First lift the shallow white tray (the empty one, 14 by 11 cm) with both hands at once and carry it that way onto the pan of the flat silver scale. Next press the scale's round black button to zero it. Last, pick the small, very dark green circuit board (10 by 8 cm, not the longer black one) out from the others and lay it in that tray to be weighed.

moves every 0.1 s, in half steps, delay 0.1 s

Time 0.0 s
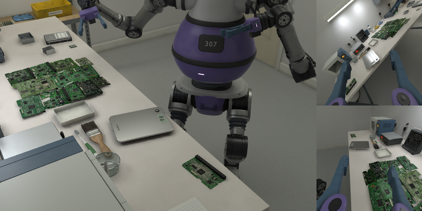C534 R421653634524534409404522483100e461683719 L558633570404527488498533594100e651685595

hold
R500506491502502499500 L494504501
R499514476502506499500 L484510499503498496500
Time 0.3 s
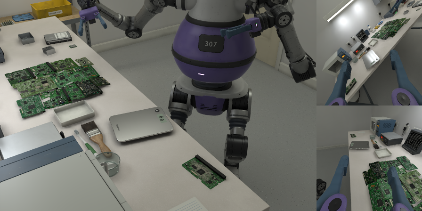C534 R421653634524534409404522483100e461683719 L558633570404527488498533594100e651685595

R497524453504510498500 L471518496505494493500
R495536429507514497500 L457528494509490491500
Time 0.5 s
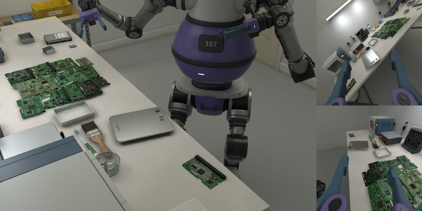C534 R421655630522535409404523486100e461683719 L555634570405529488497532595100e650685594

R492542415509518496500 L444536494510486489500
R491544411508522494500 L437540495511486486500
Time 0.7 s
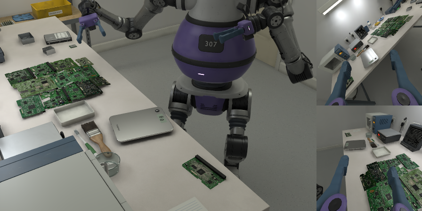C534 R420659622517538409404525492100e460683717 L550638570407533485495529596100e647685593

R490542409507524492500 L435544494513486485500
R487540409506524490488 L435544494513484485497
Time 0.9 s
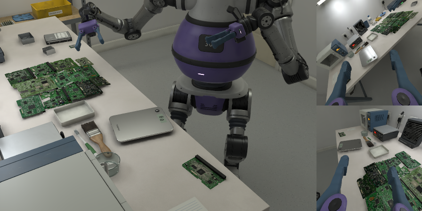C534 R419664612511540409404528501100e458684715 L543642569410539481491525596100e642685591

R484540408509526487500 L435544494513484485500e433502490
R482538407509526482471 L435542494513484485486
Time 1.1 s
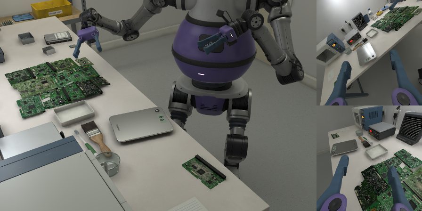C534 R417668602505543410406532510099e455683712 L535647568413545478486521597100e635684589

R479536410509528482500e460498439 L435542494513484485500
R479534415514528482484e459496433 L437542493513486485485
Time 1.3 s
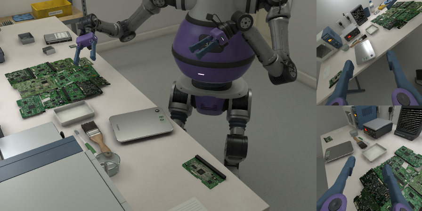C534 R415672592499546411410538520071e450683706 L528652568418551475482517597086e628685589

R478530422516526483500 L435544494513486485500
R478528431520526486483 L435542494511484486483
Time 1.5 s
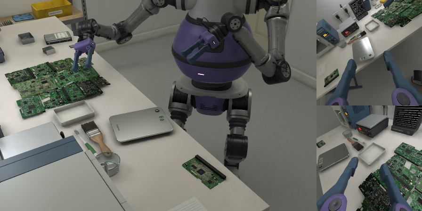C534 R412677581492552415416543534055e443681696 L519658567423558473476513596071e617683588

R479528439523526489500 L436542495511484486500
R481526447525524492488 L436542495513486485483
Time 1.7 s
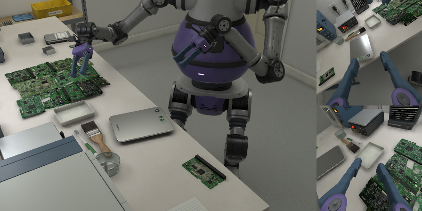C534 R411679575488558419420543542040e440680692 L514662566427562471472511595055e614683588

R482522458526522494500 L436544495513486485500e442478499
R484520466530522497494 L436542495514486487486e453464485
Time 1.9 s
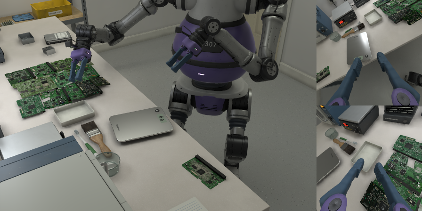C534 R409682570484566426426541553029e436678684 L506667566433568471468508594040e607681588

R483518470531520500500 L436542495514486487500e457452474
R485518474529518501500 L437544493513484485495e455446475
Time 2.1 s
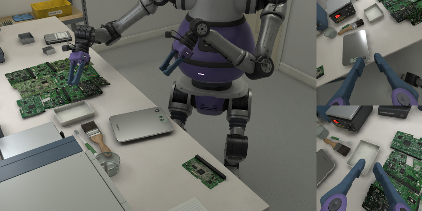C534 R407684566479574436431535563022e433675676 L499671565438573471463505593027e601677587

R488518479529518504500 L435542494511484486500e448442480
R490518483529518506500 L434540496514486487500e445438487
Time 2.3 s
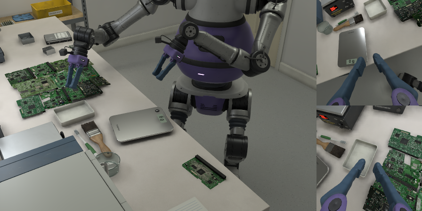C534 R405686563474580446435527571022e431672669 L492676565445578470457504590022e596671584

R490516485529516506500 L440540495514486487500e444438494
R490514485529516506500 L445536496512488488500e445438500
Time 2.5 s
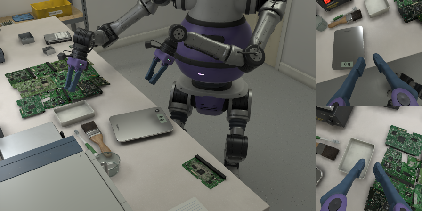C534 R404688562469585458440517578022e431671661 L485681564451582471452502588022e589664583

R492510488525512506500e502476448 L456528497509490491500e455450504
R497506493516508506500e496476469 L471518499505494496500e471468505
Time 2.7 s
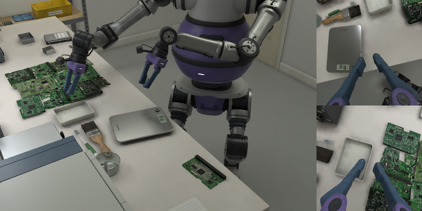C534 R403690560465588469444507582022e432669653 L479685564456585472449501586022e583658583

R496502497509506505500e495482485 L485508501504498498500e485482501
R499502498 L493502499e495486498
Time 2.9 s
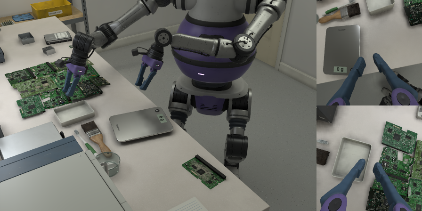C534 R403690559462589475446501584022e431666650 L477686564458586473447501585022e579654583

R500500500502500499500 Le500490496
Re496494500 L498500501
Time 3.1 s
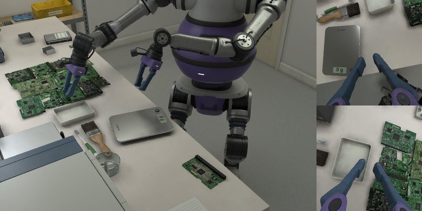C534 R403690559462589476447500585022e431665649 L476686563458587473447500585022e578652583

hold
L500500500
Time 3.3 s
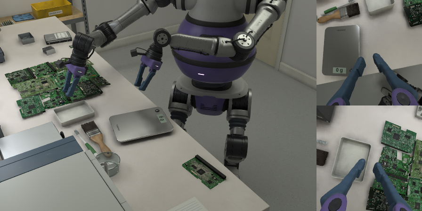C534 R403690559462590476447500585022e431664649 L476687564458587473447500585022e578652583

hold
R499510498
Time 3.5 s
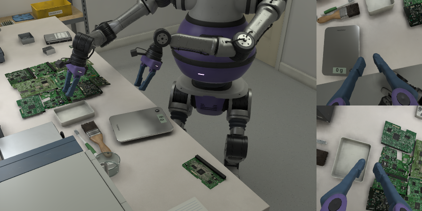C534 R403690559462590476447500585022e431664649 L476687564458587473447500585022e578652583

R496526497
R496542495
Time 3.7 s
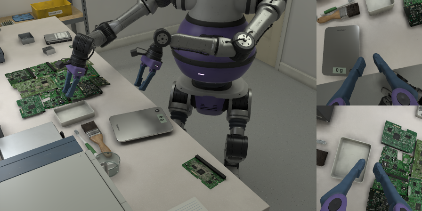C534 R402692559462590476447500585022e431664649 L476687564458587473447500585022e578652583

R496552495
R496548495
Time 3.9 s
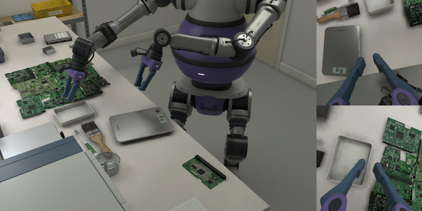C534 R402697559462590476447500584022e431666649 L476687564458587473447500585022e578652583

R496538495
R496528497
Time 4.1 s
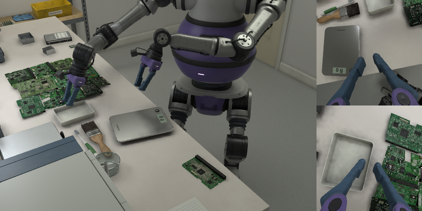C534 R401702558462590476447500585022e432667649 L476687564458587473447500585022e578652583

R497518499
R500510500
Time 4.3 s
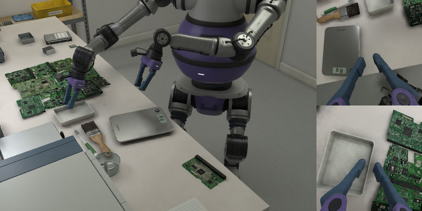C534 R401705558462590476447500585022e433668649 L476687564458587473447500585022e578652583

hold
R500500500
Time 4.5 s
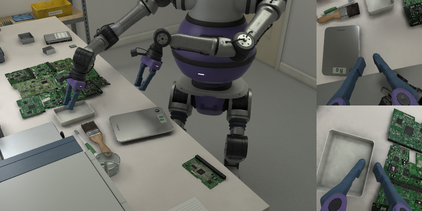C534 R401706558462590476447500584022e433668650 L476687564458587473447500585022e578652583

R500498500500500500477
hold
hold
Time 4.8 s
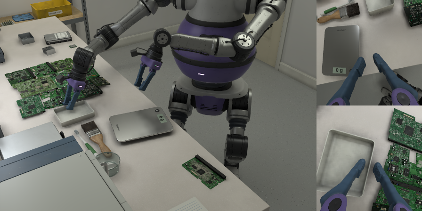C534 R401705558462590476446500584022e433668650 L476687564458587473447500585022e578652583

hold
hold
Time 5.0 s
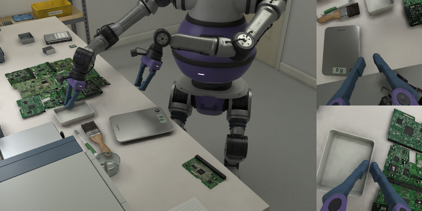C534 R401705558462590476446500584002e433668650 L476687564458587473447500585022e578652583

hold
R511500504
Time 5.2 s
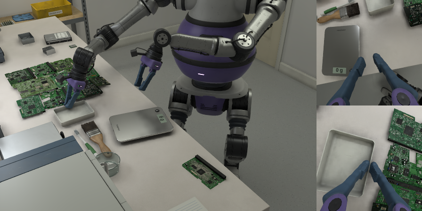C534 R401705558462590476446500584001e433668650 L476687564458587473447500585022e578652583

R525502510
R543502519
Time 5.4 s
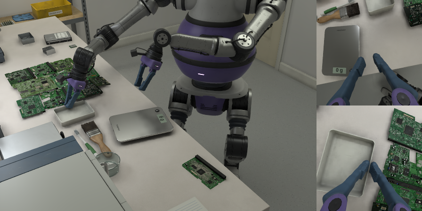C534 R403705559462589476447500585001e433669651 L476687564458587474447500585022e578652583

R557502526
R563502530
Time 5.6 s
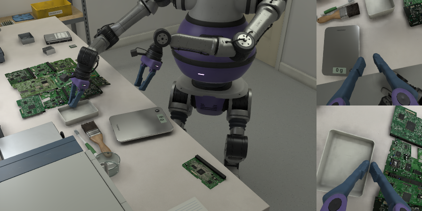C534 R406705560462589476447500585001e433669652 L476687564458587474447500585022e578652583

R566500531
R568500530e495500522
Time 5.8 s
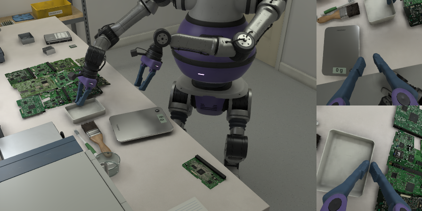C534 R413705563462589476446500584001e433671655 L476687564458587474447500585022e578652583

R569502529e493496519
R568500530e494496514
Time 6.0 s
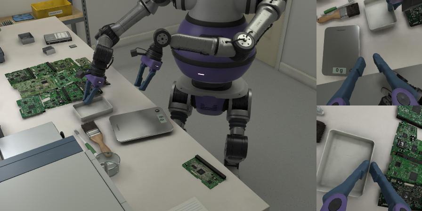C534 R421705566462589476446500584001e432671658 L476687564458587474447500585022e578652583

R568500530500500500500e490490511
R568502530e490488507
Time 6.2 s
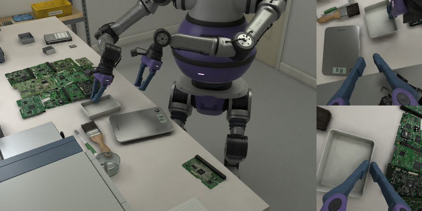C534 R430705570462589476447500585001e431670661 L476687564458587474447500585022e578652583

R568500530e490486503 L500500500
R565500529e495490498 L497512499e501494497
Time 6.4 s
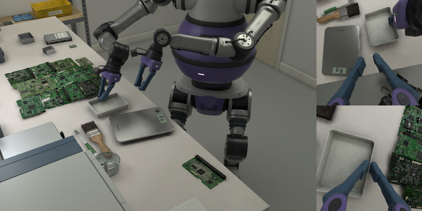C534 R436705573461589476447500585001e430669661 L476687564458587474447500585022e578652583

R560500527e495488494 L496528497e501492497
R547500520e497492493 L493546495e499504503
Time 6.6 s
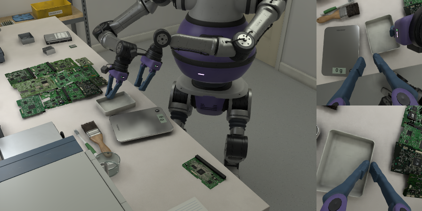C534 R443705576462589476447500585001e430668661 L476688564458587473447500585022e578651583

R531500514e497492493 L493556495
R517500507e497494495 L492554497
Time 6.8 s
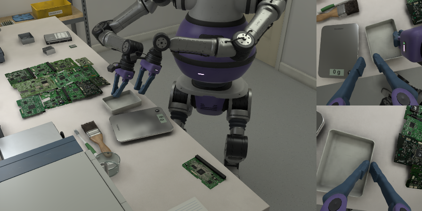C534 R449705579462589476447500585001e429667660 L475692563458587473447500585022e578651583

L494544496
L496536495
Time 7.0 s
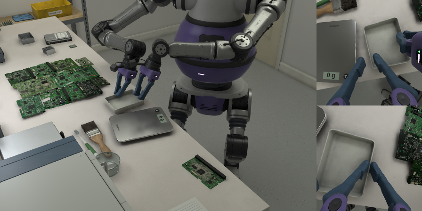C534 R451705579462589476447500585001e429666660 L474698562458587474447500585022e577653585

L496526497
L497516499
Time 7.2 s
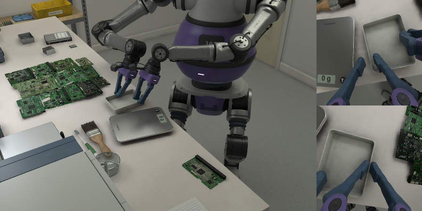C534 R451705579462589476447500585001e429666660 L474703562458587473447500585022e577655586

L498510501
hold
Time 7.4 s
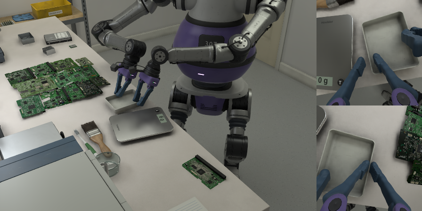C534 R451705579462589476447500585001e429666660 L473704562458587473447500585022e576655586

hold
L500500500500498500478
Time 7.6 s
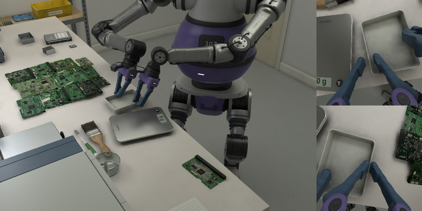C534 R451705579462589476447500585001e429666660 L473705562458587474447500585022e576656587

hold
hold
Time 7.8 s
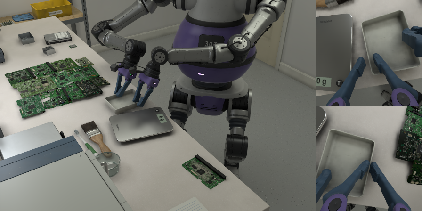C534 R451705579462589476447500585001e429666660 L473705562458587473446500584022e576656587

hold
hold
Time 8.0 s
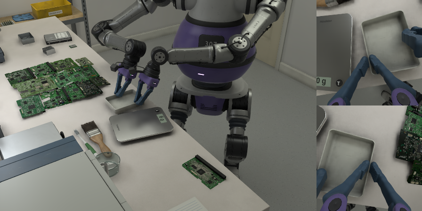C534 R451705579462589476447500584001e429666660 L473705562458587473446500584002e576656587

hold
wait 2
R500496500 L499494498
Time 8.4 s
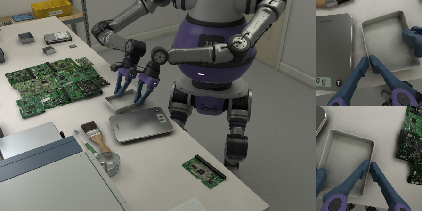C534 R451705579462589476447500584001e429666660 L473705562458587473446500584002e576656587

R500488500 L499488498
R500476500e492482493 L500474500
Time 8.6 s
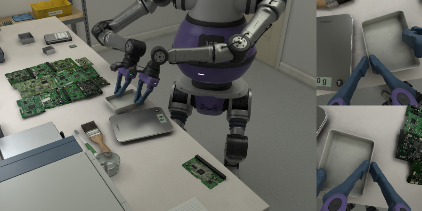C534 R451705579462589476447500585001e429666660 L473705562458587473446500584002e576656587

R500462500e489470486 L502462499
R503448492e489468477 L503448492
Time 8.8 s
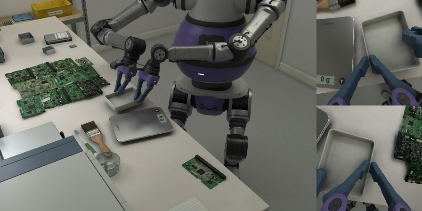C534 R451702579462589476447500585001e428665659 L473701562458587473446500584002e576654586

R506444480e493466463 L507442479
R515458457e501468446 L515458457
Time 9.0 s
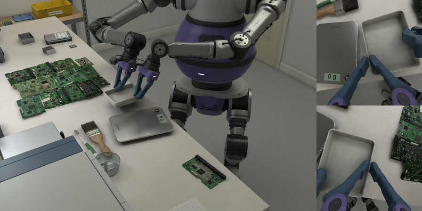C534 R451695578462589476447500584001e427661657 L474695561458587473446500584002e576652585

R522480440e512474432 L522480440
R524494431500498500500e520484431 L526494430501498502500
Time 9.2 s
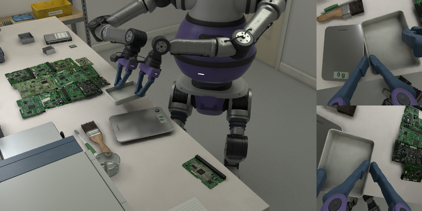C534 R453692573462589476447500585001e426657651 L476691555458587473446500584002e577649583

R523498429e529496435 L526498430
R525498428500498500500e532498438 L526498430
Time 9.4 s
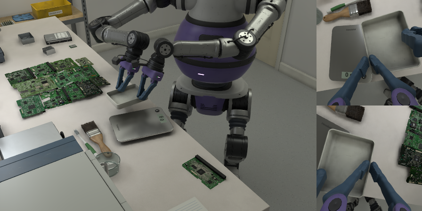C534 R456691565462589476446500584001e428656643 L478691548458587474446499584002e579648581

R525500428e530488439 L526500430498496501500
R525500428499498498500e532488442 L526500430
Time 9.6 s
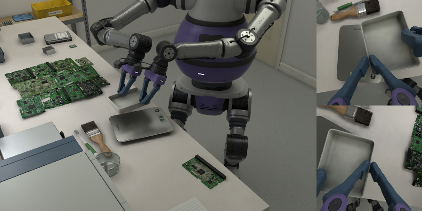C534 R458691557462589476446499584001e432655636 L481691540458587473446499584002e580647580

R523502429e538494444 L526500430
R523510431 L525508432
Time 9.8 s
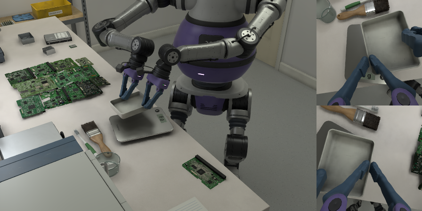C534 R461691549463589476445500583001e436654629 L484691532458587473445499583002e581646579

R522520439498498501500 L522520439498498501500
R513532458 L515532457
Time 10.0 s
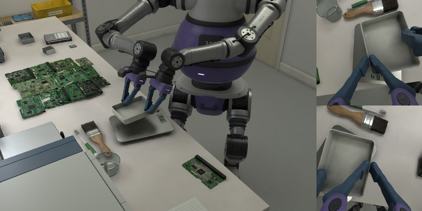C534 R464692542463590476445500583001e440654623 L487692525458587473445499583002e580644579

R507538481 L508538480
R502534495 L502532495
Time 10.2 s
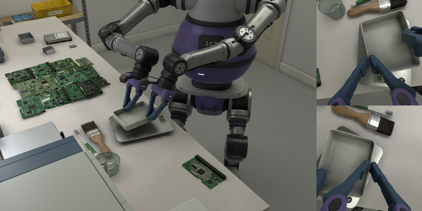C534 R465696538463589475444500583001e444654620 L488696521458586472444499583002e578644580

R500524500 L499522498
R500516500 L500514500
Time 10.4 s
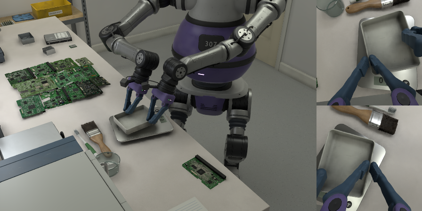C534 R465700537463589475444500583001e445656620 L488700521458586472444500583002e577645582

R500510500 L500508500
hold
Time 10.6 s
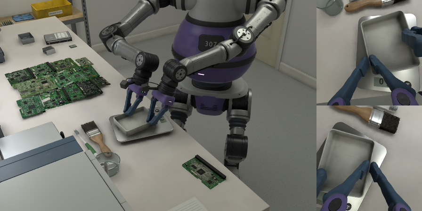C534 R465701537463589475444500583001e445657620 L488701521458586472444500583002e576645582

hold
R499502503500500500516 L500500500502500499516
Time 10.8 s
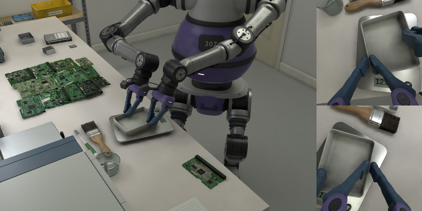C534 R465701537463589475444500583001e445657620 L488701520458586472444500583002e576645582

hold
hold
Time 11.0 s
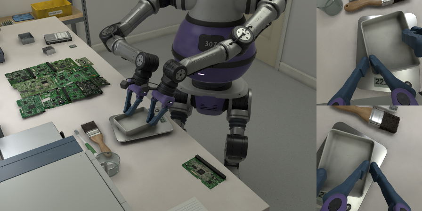C534 R465701537463589474444500583002e445657620 L488701521458586472444499583002e576645582

hold
L501500502
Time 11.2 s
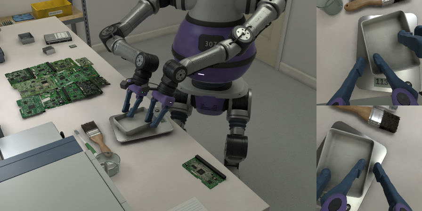C534 R465701538463589475444500583022e445657620 L488701520458587472444499583022e575645583

hold
R502498499
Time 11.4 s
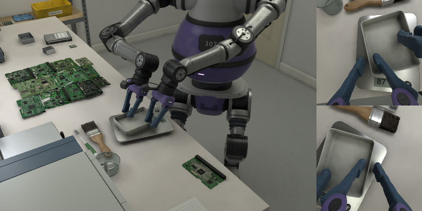C534 R465701538463589475444500583022e445657620 L488701521458587472444499583022e576645582

R502492499 L500496500
R503482501 L500492500
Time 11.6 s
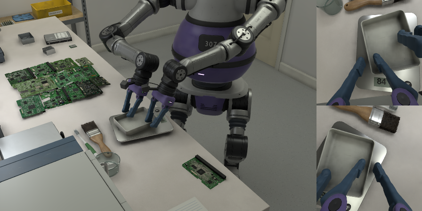C534 R465701537463589475444500583022e445657620 L488701521458587473444499583022e576645582

R504464503 L501486502
R503448507 L504482503
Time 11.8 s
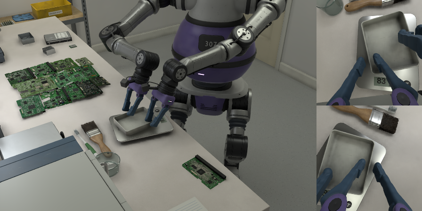C534 R465698538463589475444500583022e445656620 L488700521458587473444499583022e576645582

R497434521 L505472502
R484432541e462458518 L504464505
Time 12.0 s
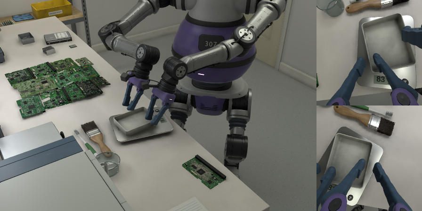C534 R466692539463589474444500583022e444654620 L489698521458587472444499583022e578645581

R468452562502500499500e445458542 L505458515
R453478578502500499510e441480566 L509458527500500500492
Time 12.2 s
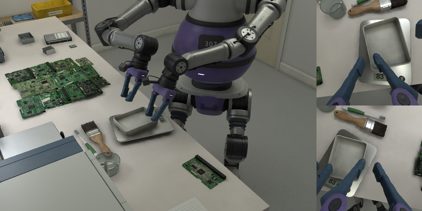C534 R463684544463589474444501583022e440650622 L489693522458587472444500583022e580644579

R444496582 L508470545
R441504584502498499530 L506484559501500497478
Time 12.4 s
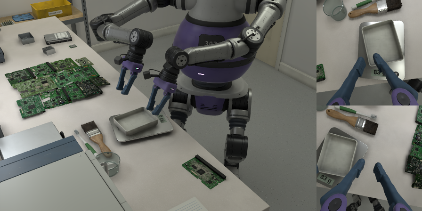C534 R458683553463589474444501583032e433648629 L490688525458586472444500583022e584644577

R441506586 L505496566
R443504585504500498532 L504500564
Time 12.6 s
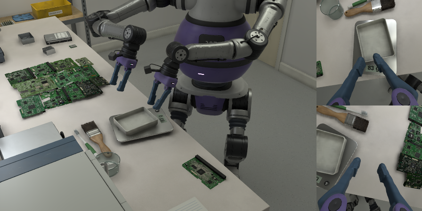C534 R450684565463589474443500582055e425646644 L491687534459587472444500583022e589646574

R442504583 L503510563502500499500e516528501
R442504583502500499531 L504520556e511528504
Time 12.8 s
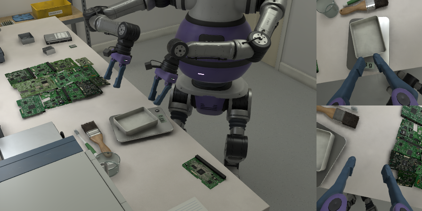C534 R445684572464590475443500582078e422645649 L491688539459587472444500583022e591648574

R442506583501498497500 L501532539502500499500
R442508583 L501540520
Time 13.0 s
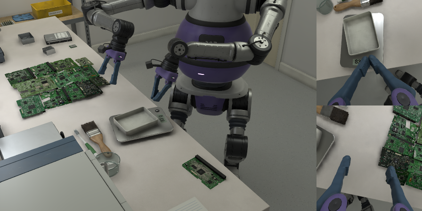C534 R439684581464590475443500582100e419641661 L492690545460587473444500583000e592651574

R444514582 L501540506
R444520582502500499500 L501532502
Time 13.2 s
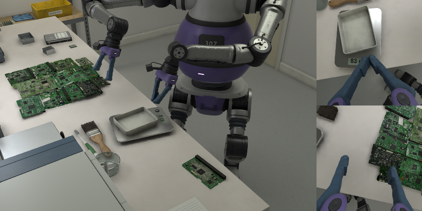C534 R433686590465590475442501582100e417635673 L492695547460587473444500583000e593653575

R446526577 L500522500
R451532570 L500516500
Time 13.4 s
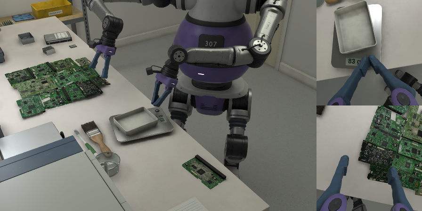C534 R427688599465590475442500582100e417628684 L492698547460587473444500583000e593655576

R465530552 L500510500
R477522535 L500506500
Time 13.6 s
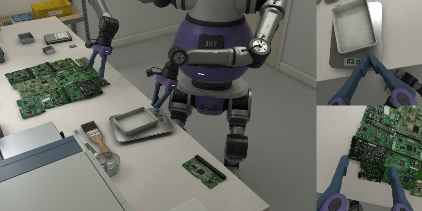C534 R422692607465590475442500582100e418621693 L492699547460588473444500583000e593655576

R488512517
hold
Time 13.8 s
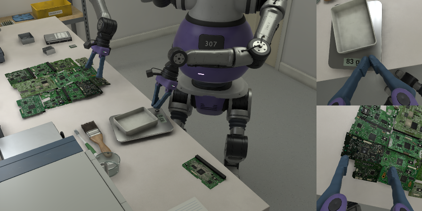C534 R420693610465590475442500582100e419617696 L492700547460588473444500583000e593656576

hold
hold
hold
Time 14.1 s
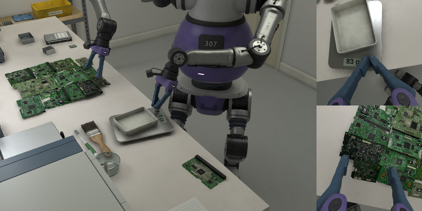C534 R420694610465590475442500582100e419617696 L492700547460588473444500583000e593656576

R500500500 L499506498
L499514498
L500518500
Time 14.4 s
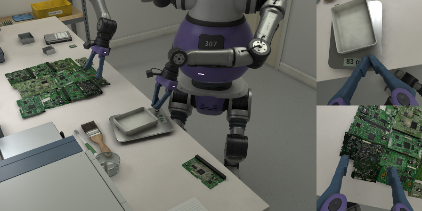C534 R420694610465590475442500582100e419617696 L492700547460587473444500583000e593656576

L501516502
L501512502
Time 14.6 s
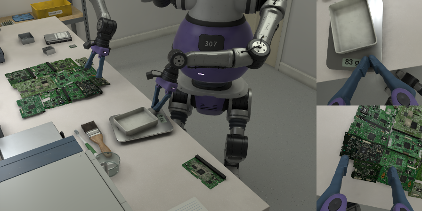C534 R420694610465590475442500582100e419617696 L492702547460588473444500583000e593657577

L500508500
hold
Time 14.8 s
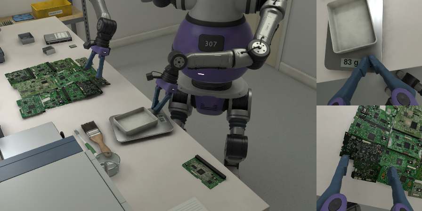C534 R420694610465590475442500582100e419617696 L492703547460587473444500583000e593657577

hold
L503490501
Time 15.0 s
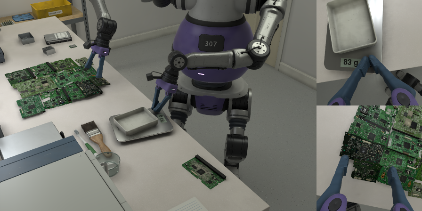C534 R420694610465590475442500582100e419617696 L492704547460587473444500583000e593657577

L505476502
L506468504
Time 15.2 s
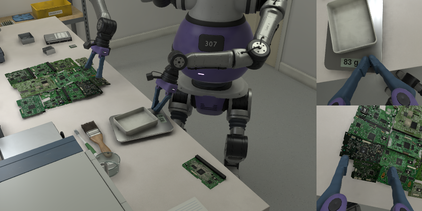C534 R420694610465590475442500582100e419617696 L492703547460587473444500583000e593657577

L504468503
L501480502
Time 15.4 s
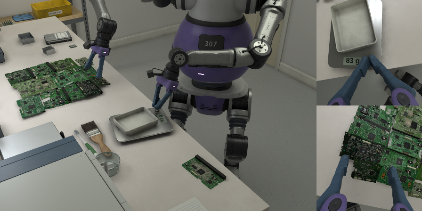C534 R420694610465590475442500582100e419617696 L493700547460587473444500583000e594656576

hold
L500500500
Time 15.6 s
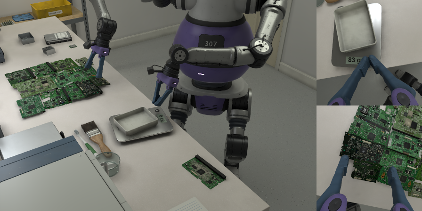C534 R420694610465590475442500582100e419617696 L493697547460587473444500583000e594655575

hold
R500502500 L503498501
R499510498 L516490506
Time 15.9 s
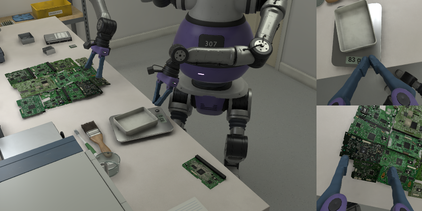C534 R420694610465590475442500582100e419617696 L493697547460587473444500583000e594655575

R498522496502498499500 L534478510500500500521
R496532497 L559464516
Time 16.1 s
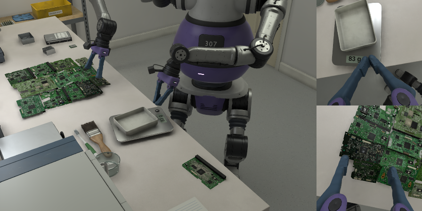C534 R420695610465590475442500582100e419617696 L494696548460587473444500583000e596655575

R495538498 L577454523500500500540
R496532497 L585448525502500499540
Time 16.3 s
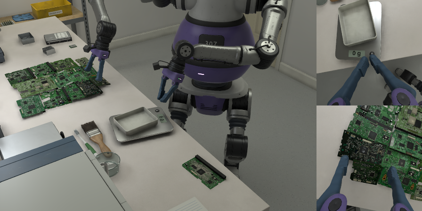C534 R419698609466591476442500581100e419619695 L500692550460587473444500583014e602655572

R498524496 L583448525502500499540
R499518498 L567460519501500497540
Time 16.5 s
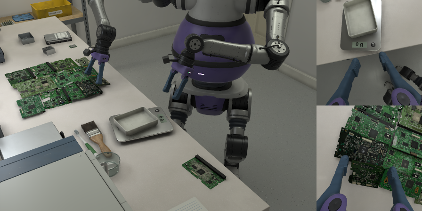C534 R419702609466591476442500581100e418620693 L510687552459587473444500583054e611654570

R499516498 L546474513499500498532
R497512499 L523486507
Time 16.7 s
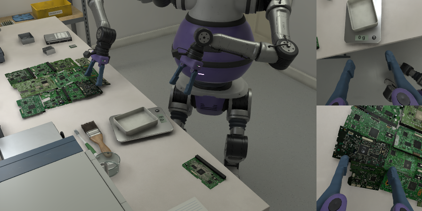C534 R419704609466591476442500581100e418621693 L518682554460587473444500583093e617653568

R497508499 L508496503502500499500
hold
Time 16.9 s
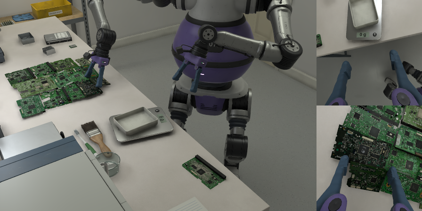C534 R419705609466591476442500581100e418622692 L520680555460587472444500583100e620653568

hold
hold
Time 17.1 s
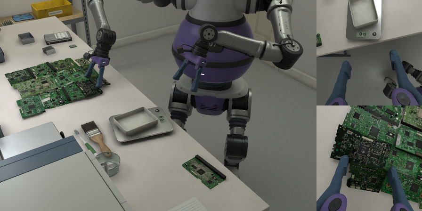C534 R419706609466591476442500581100e418622692 L521680556460588473444500583100e620653568

R500502500500500500492
hold
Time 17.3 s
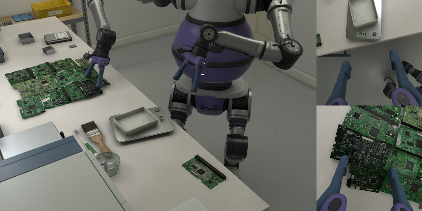C534 R419706609466591476442499581100e418622692 L521680555460588473444500583100e620653568

hold
hold
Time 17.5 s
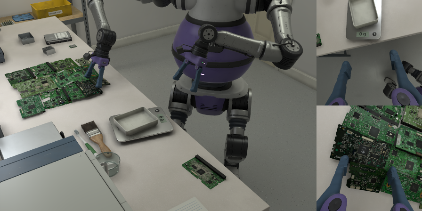C534 R419706609465591476442499581094e418622692 L521680555460588473444500583100e620653568

hold
R500500500
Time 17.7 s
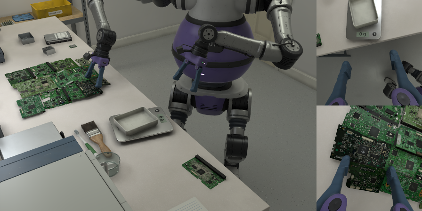C534 R419706609465591476442499581094e418622692 L521680555460588473444500583100e620653568

R500496500
R500490500
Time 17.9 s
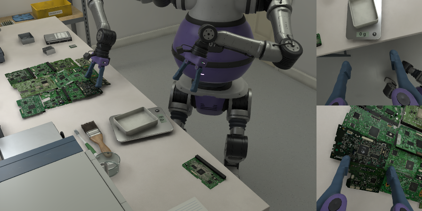C534 R419705609465591476442499581094e418622692 L521680555460588473444500583100e620653568

R500484500
R500474500
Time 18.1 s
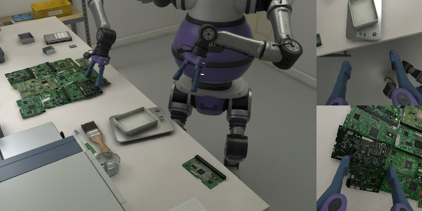C534 R419704609466591476442499581094e418621693 L521680555460588473444500583100e620653568

R499468498
R500470500
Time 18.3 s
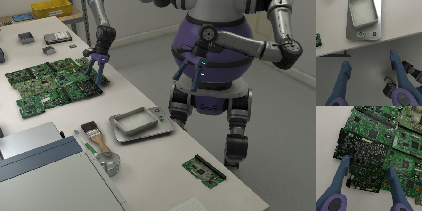C534 R419701609465591476442499581094e418621693 L521680555460588473444500583100e620653568

R500478500
R500488500
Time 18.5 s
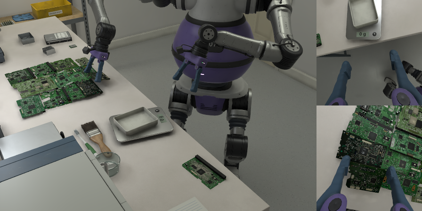C534 R419698609466591476442499581094e419619694 L521680555460588473444500583100e620653568

hold
hold
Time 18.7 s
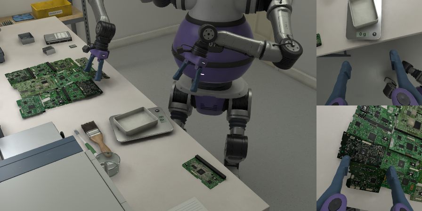C534 R419697609466591476442499581094e419619694 L521680555460588473444500583100e620653568

hold
R506488490
R517472476500498500500
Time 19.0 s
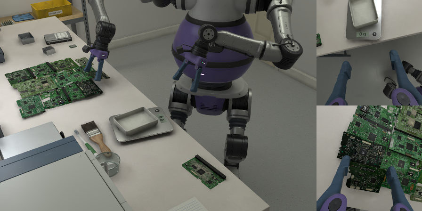C534 R419697608466591476442499581094e419619694 L521680555460588473444500583100e620653568

R529458455500492500500
R539452439502484499500
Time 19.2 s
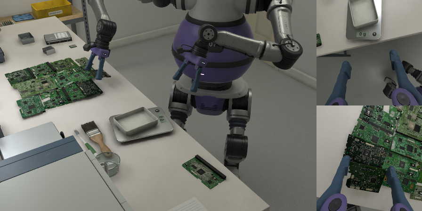C534 R421693605466591476441499580094e418620693 L521680555460588473444500583100e620653568

R547458431504472498500
R549470427506460499500
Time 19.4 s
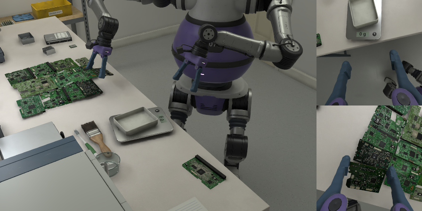C534 R426688598468591474435499576094e417624688 L521680555460588473444500583100e620653568

R551482427506456499500
R551490427506456499500e501538428
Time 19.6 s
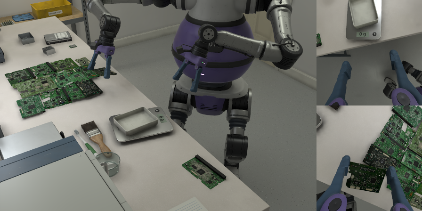C534 R431685590473592471423497564094e416630682 L521680555460588473444500583100e620653568

R551496427506456499500
R550498425505456497500
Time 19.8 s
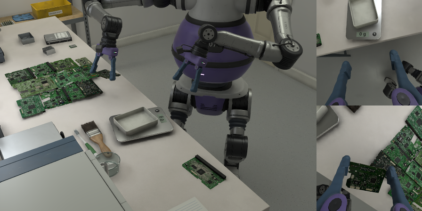C534 R438684579480593469412496546094e417636669 L521680555460588473444500583100e620653568

R551500427505456497500
R551500427504456498500
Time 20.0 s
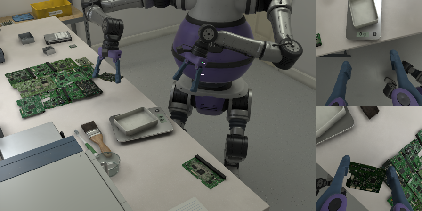C534 R442684573485594469406496535094e418638665 L521680555460588473444500583100e620653568

R551500427504456500500
R551500427504454500500
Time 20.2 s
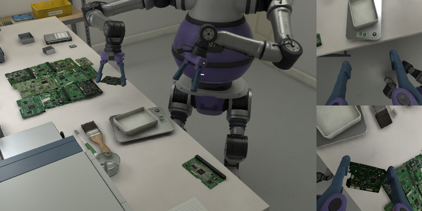C534 R449684563491595469401496514094e421642652 L521680555460588473444500583100e620653568

R552500428505454497500
R552500428505456497500
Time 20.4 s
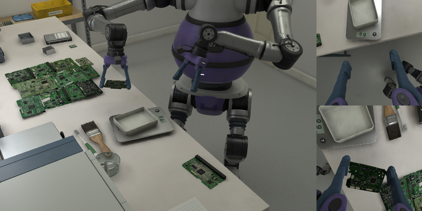C534 R454684557496595470400496501094e422643648 L521680555460588473444500583100e620653568

R551500427504456500500
R551500427504456500500
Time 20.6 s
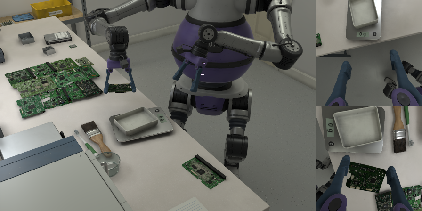C534 R459684549502596472401497484094e426645639 L521680555460588473444500583100e620653568

R552504428506456499500
R550508429504458500500
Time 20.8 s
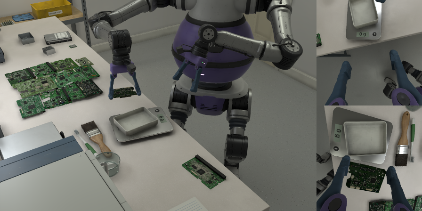C534 R465684541507597475405498468094e432645630 L521680555460588473444500583100e620653568

R550520429504462498500
R548530433502470499500
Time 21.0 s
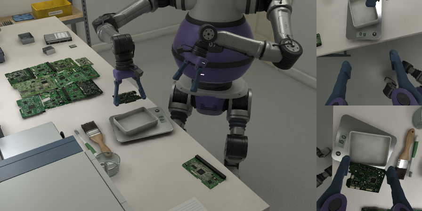C534 R470685533511597478412499453094e438645622 L521680555460588473444500583100e620653568

R536536445500484500500
R524534462500494500500
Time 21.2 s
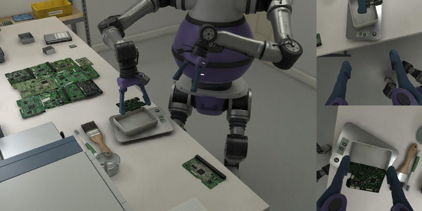C534 R476690524513597481417500444094e448645612 L521680555460588473444500583100e620653568

R514528478
R507518488
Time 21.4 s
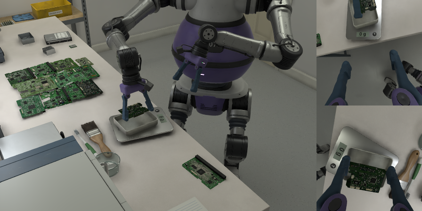C534 R477693522514597482418501443094e450645610 L521680555460588473444500583100e620653568

R502508495
hold
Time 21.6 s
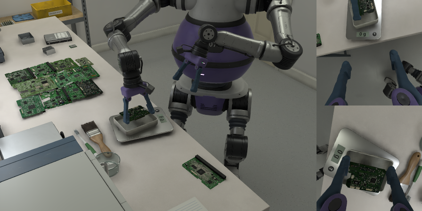C534 R478694521513597481417500444094e452646609 L521680555460588473444500583100e620653568

R500500500
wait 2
R500506500498502501500
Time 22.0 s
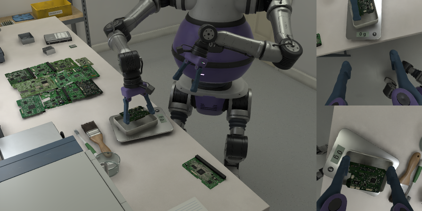C534 R478694521513597481417500444094e452646609 L521680555460588473444500583100e620653568

R500516500
R500526500
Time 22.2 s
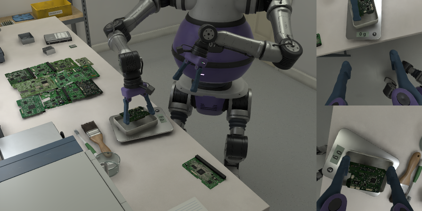C534 R478695521513597480417500444094e452646609 L521680555460588473444500583100e620653568

R500532500
R500528500
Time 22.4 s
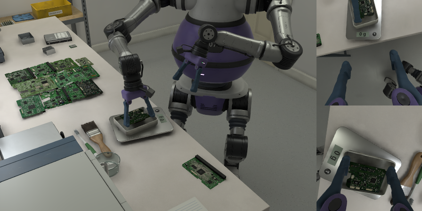C534 R478699521513597480417500444094e452647610 L521680555460588473444500583100e620653568

R500520500
R500512500
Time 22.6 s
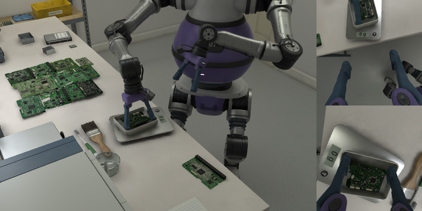C534 R478701521513597480417500444094e453649610 L521680555460588473444500583100e620653568

R500508500
hold
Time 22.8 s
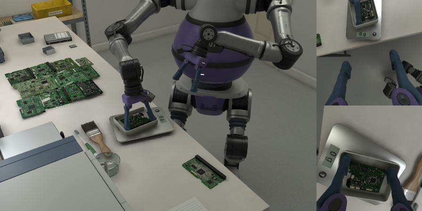C534 R478703521513597480417500444094e453649610 L521680555460588473444500583100e620653568

R500500500500500500504
R500500500
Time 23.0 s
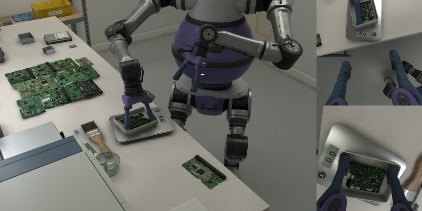C534 R478703521513597480417500444094e453650610 L521680555460588473444500583100e620653568

hold
hold
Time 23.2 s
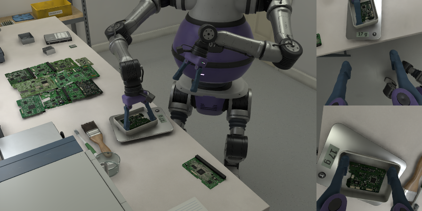C534 R478703521513597480417500444098e453650610 L521680555460588473444500583100e620653568

hold
hold
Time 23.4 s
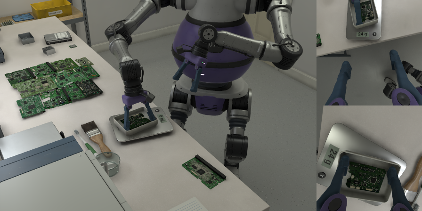C534 R478703521513597480417500444098e453650610 L521680555460588473444500583100e620653568

R500492500
R500484500
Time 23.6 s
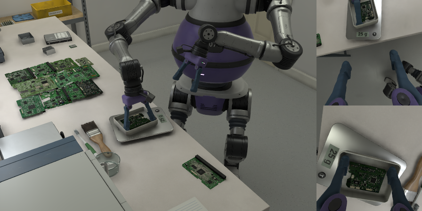C534 R478703521513597480417500444098e453650610 L521680555460588473444500583100e620653568

R500476500
R500468500
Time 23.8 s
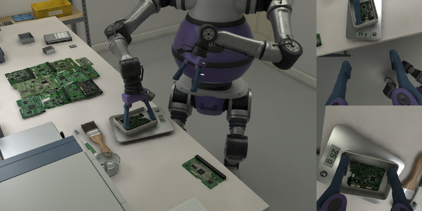C534 R478701521513597480417500444098e453649610 L521680555460588473444500583100e620653568

R498454501
R495440503
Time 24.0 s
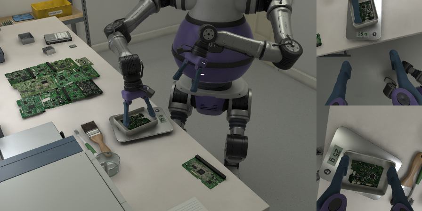C534 R478697521513597480417500444098e452647610 L521680555460588473444500583100e620653568

R481428511
R460424524
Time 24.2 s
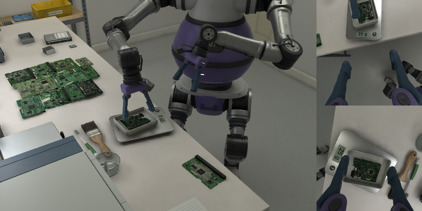C534 R477690521513597480417500444098e451645610 L521680555460588473444500583100e620653568

R437436535
R421454544
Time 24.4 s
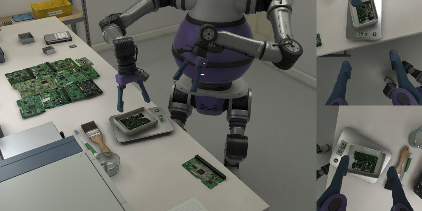C534 R472681525513597480417499444098e447641612 L521680555460588473444500583100e620653568

R414468548
R418474546
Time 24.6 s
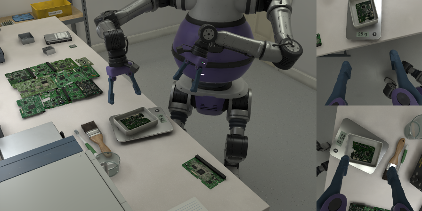C534 R463677530513597480417499444098e441639616 L521680555460588473444500583100e620653568

R435482536
R457488525
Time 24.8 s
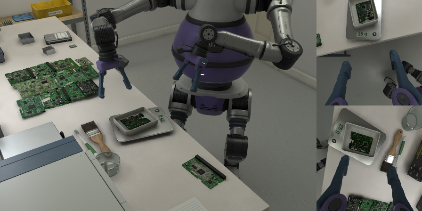C534 R454674535513597480417499444098e436638622 L521680555460588473444500583100e620653568

R479494512
R493498503
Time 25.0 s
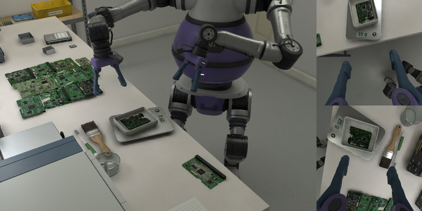C534 R450673537513597480417499444098e433638625 L521680555460588473444500583100e620653568

hold
hold
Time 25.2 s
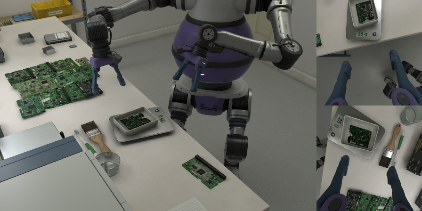C534 R450673537513597480417500444098e433637626 L521680555460588473444500583100e620653568

R500500500
hold
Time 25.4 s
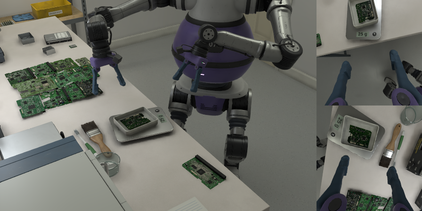C534 R450673537513597480417500444098e433637626 L521680555460588473444500583100e620653568

hold
hold
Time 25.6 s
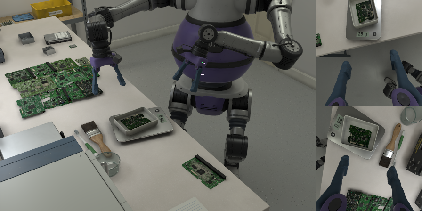C534 R450673537513597480417500444098e433637626 L521680555460588473444500583100e620653568

hold
hold
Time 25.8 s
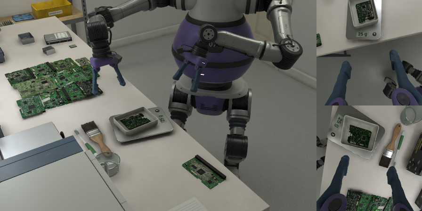C534 R450673537513597480417500444098e433637626 L521680555460588473444500583100e620653568

done
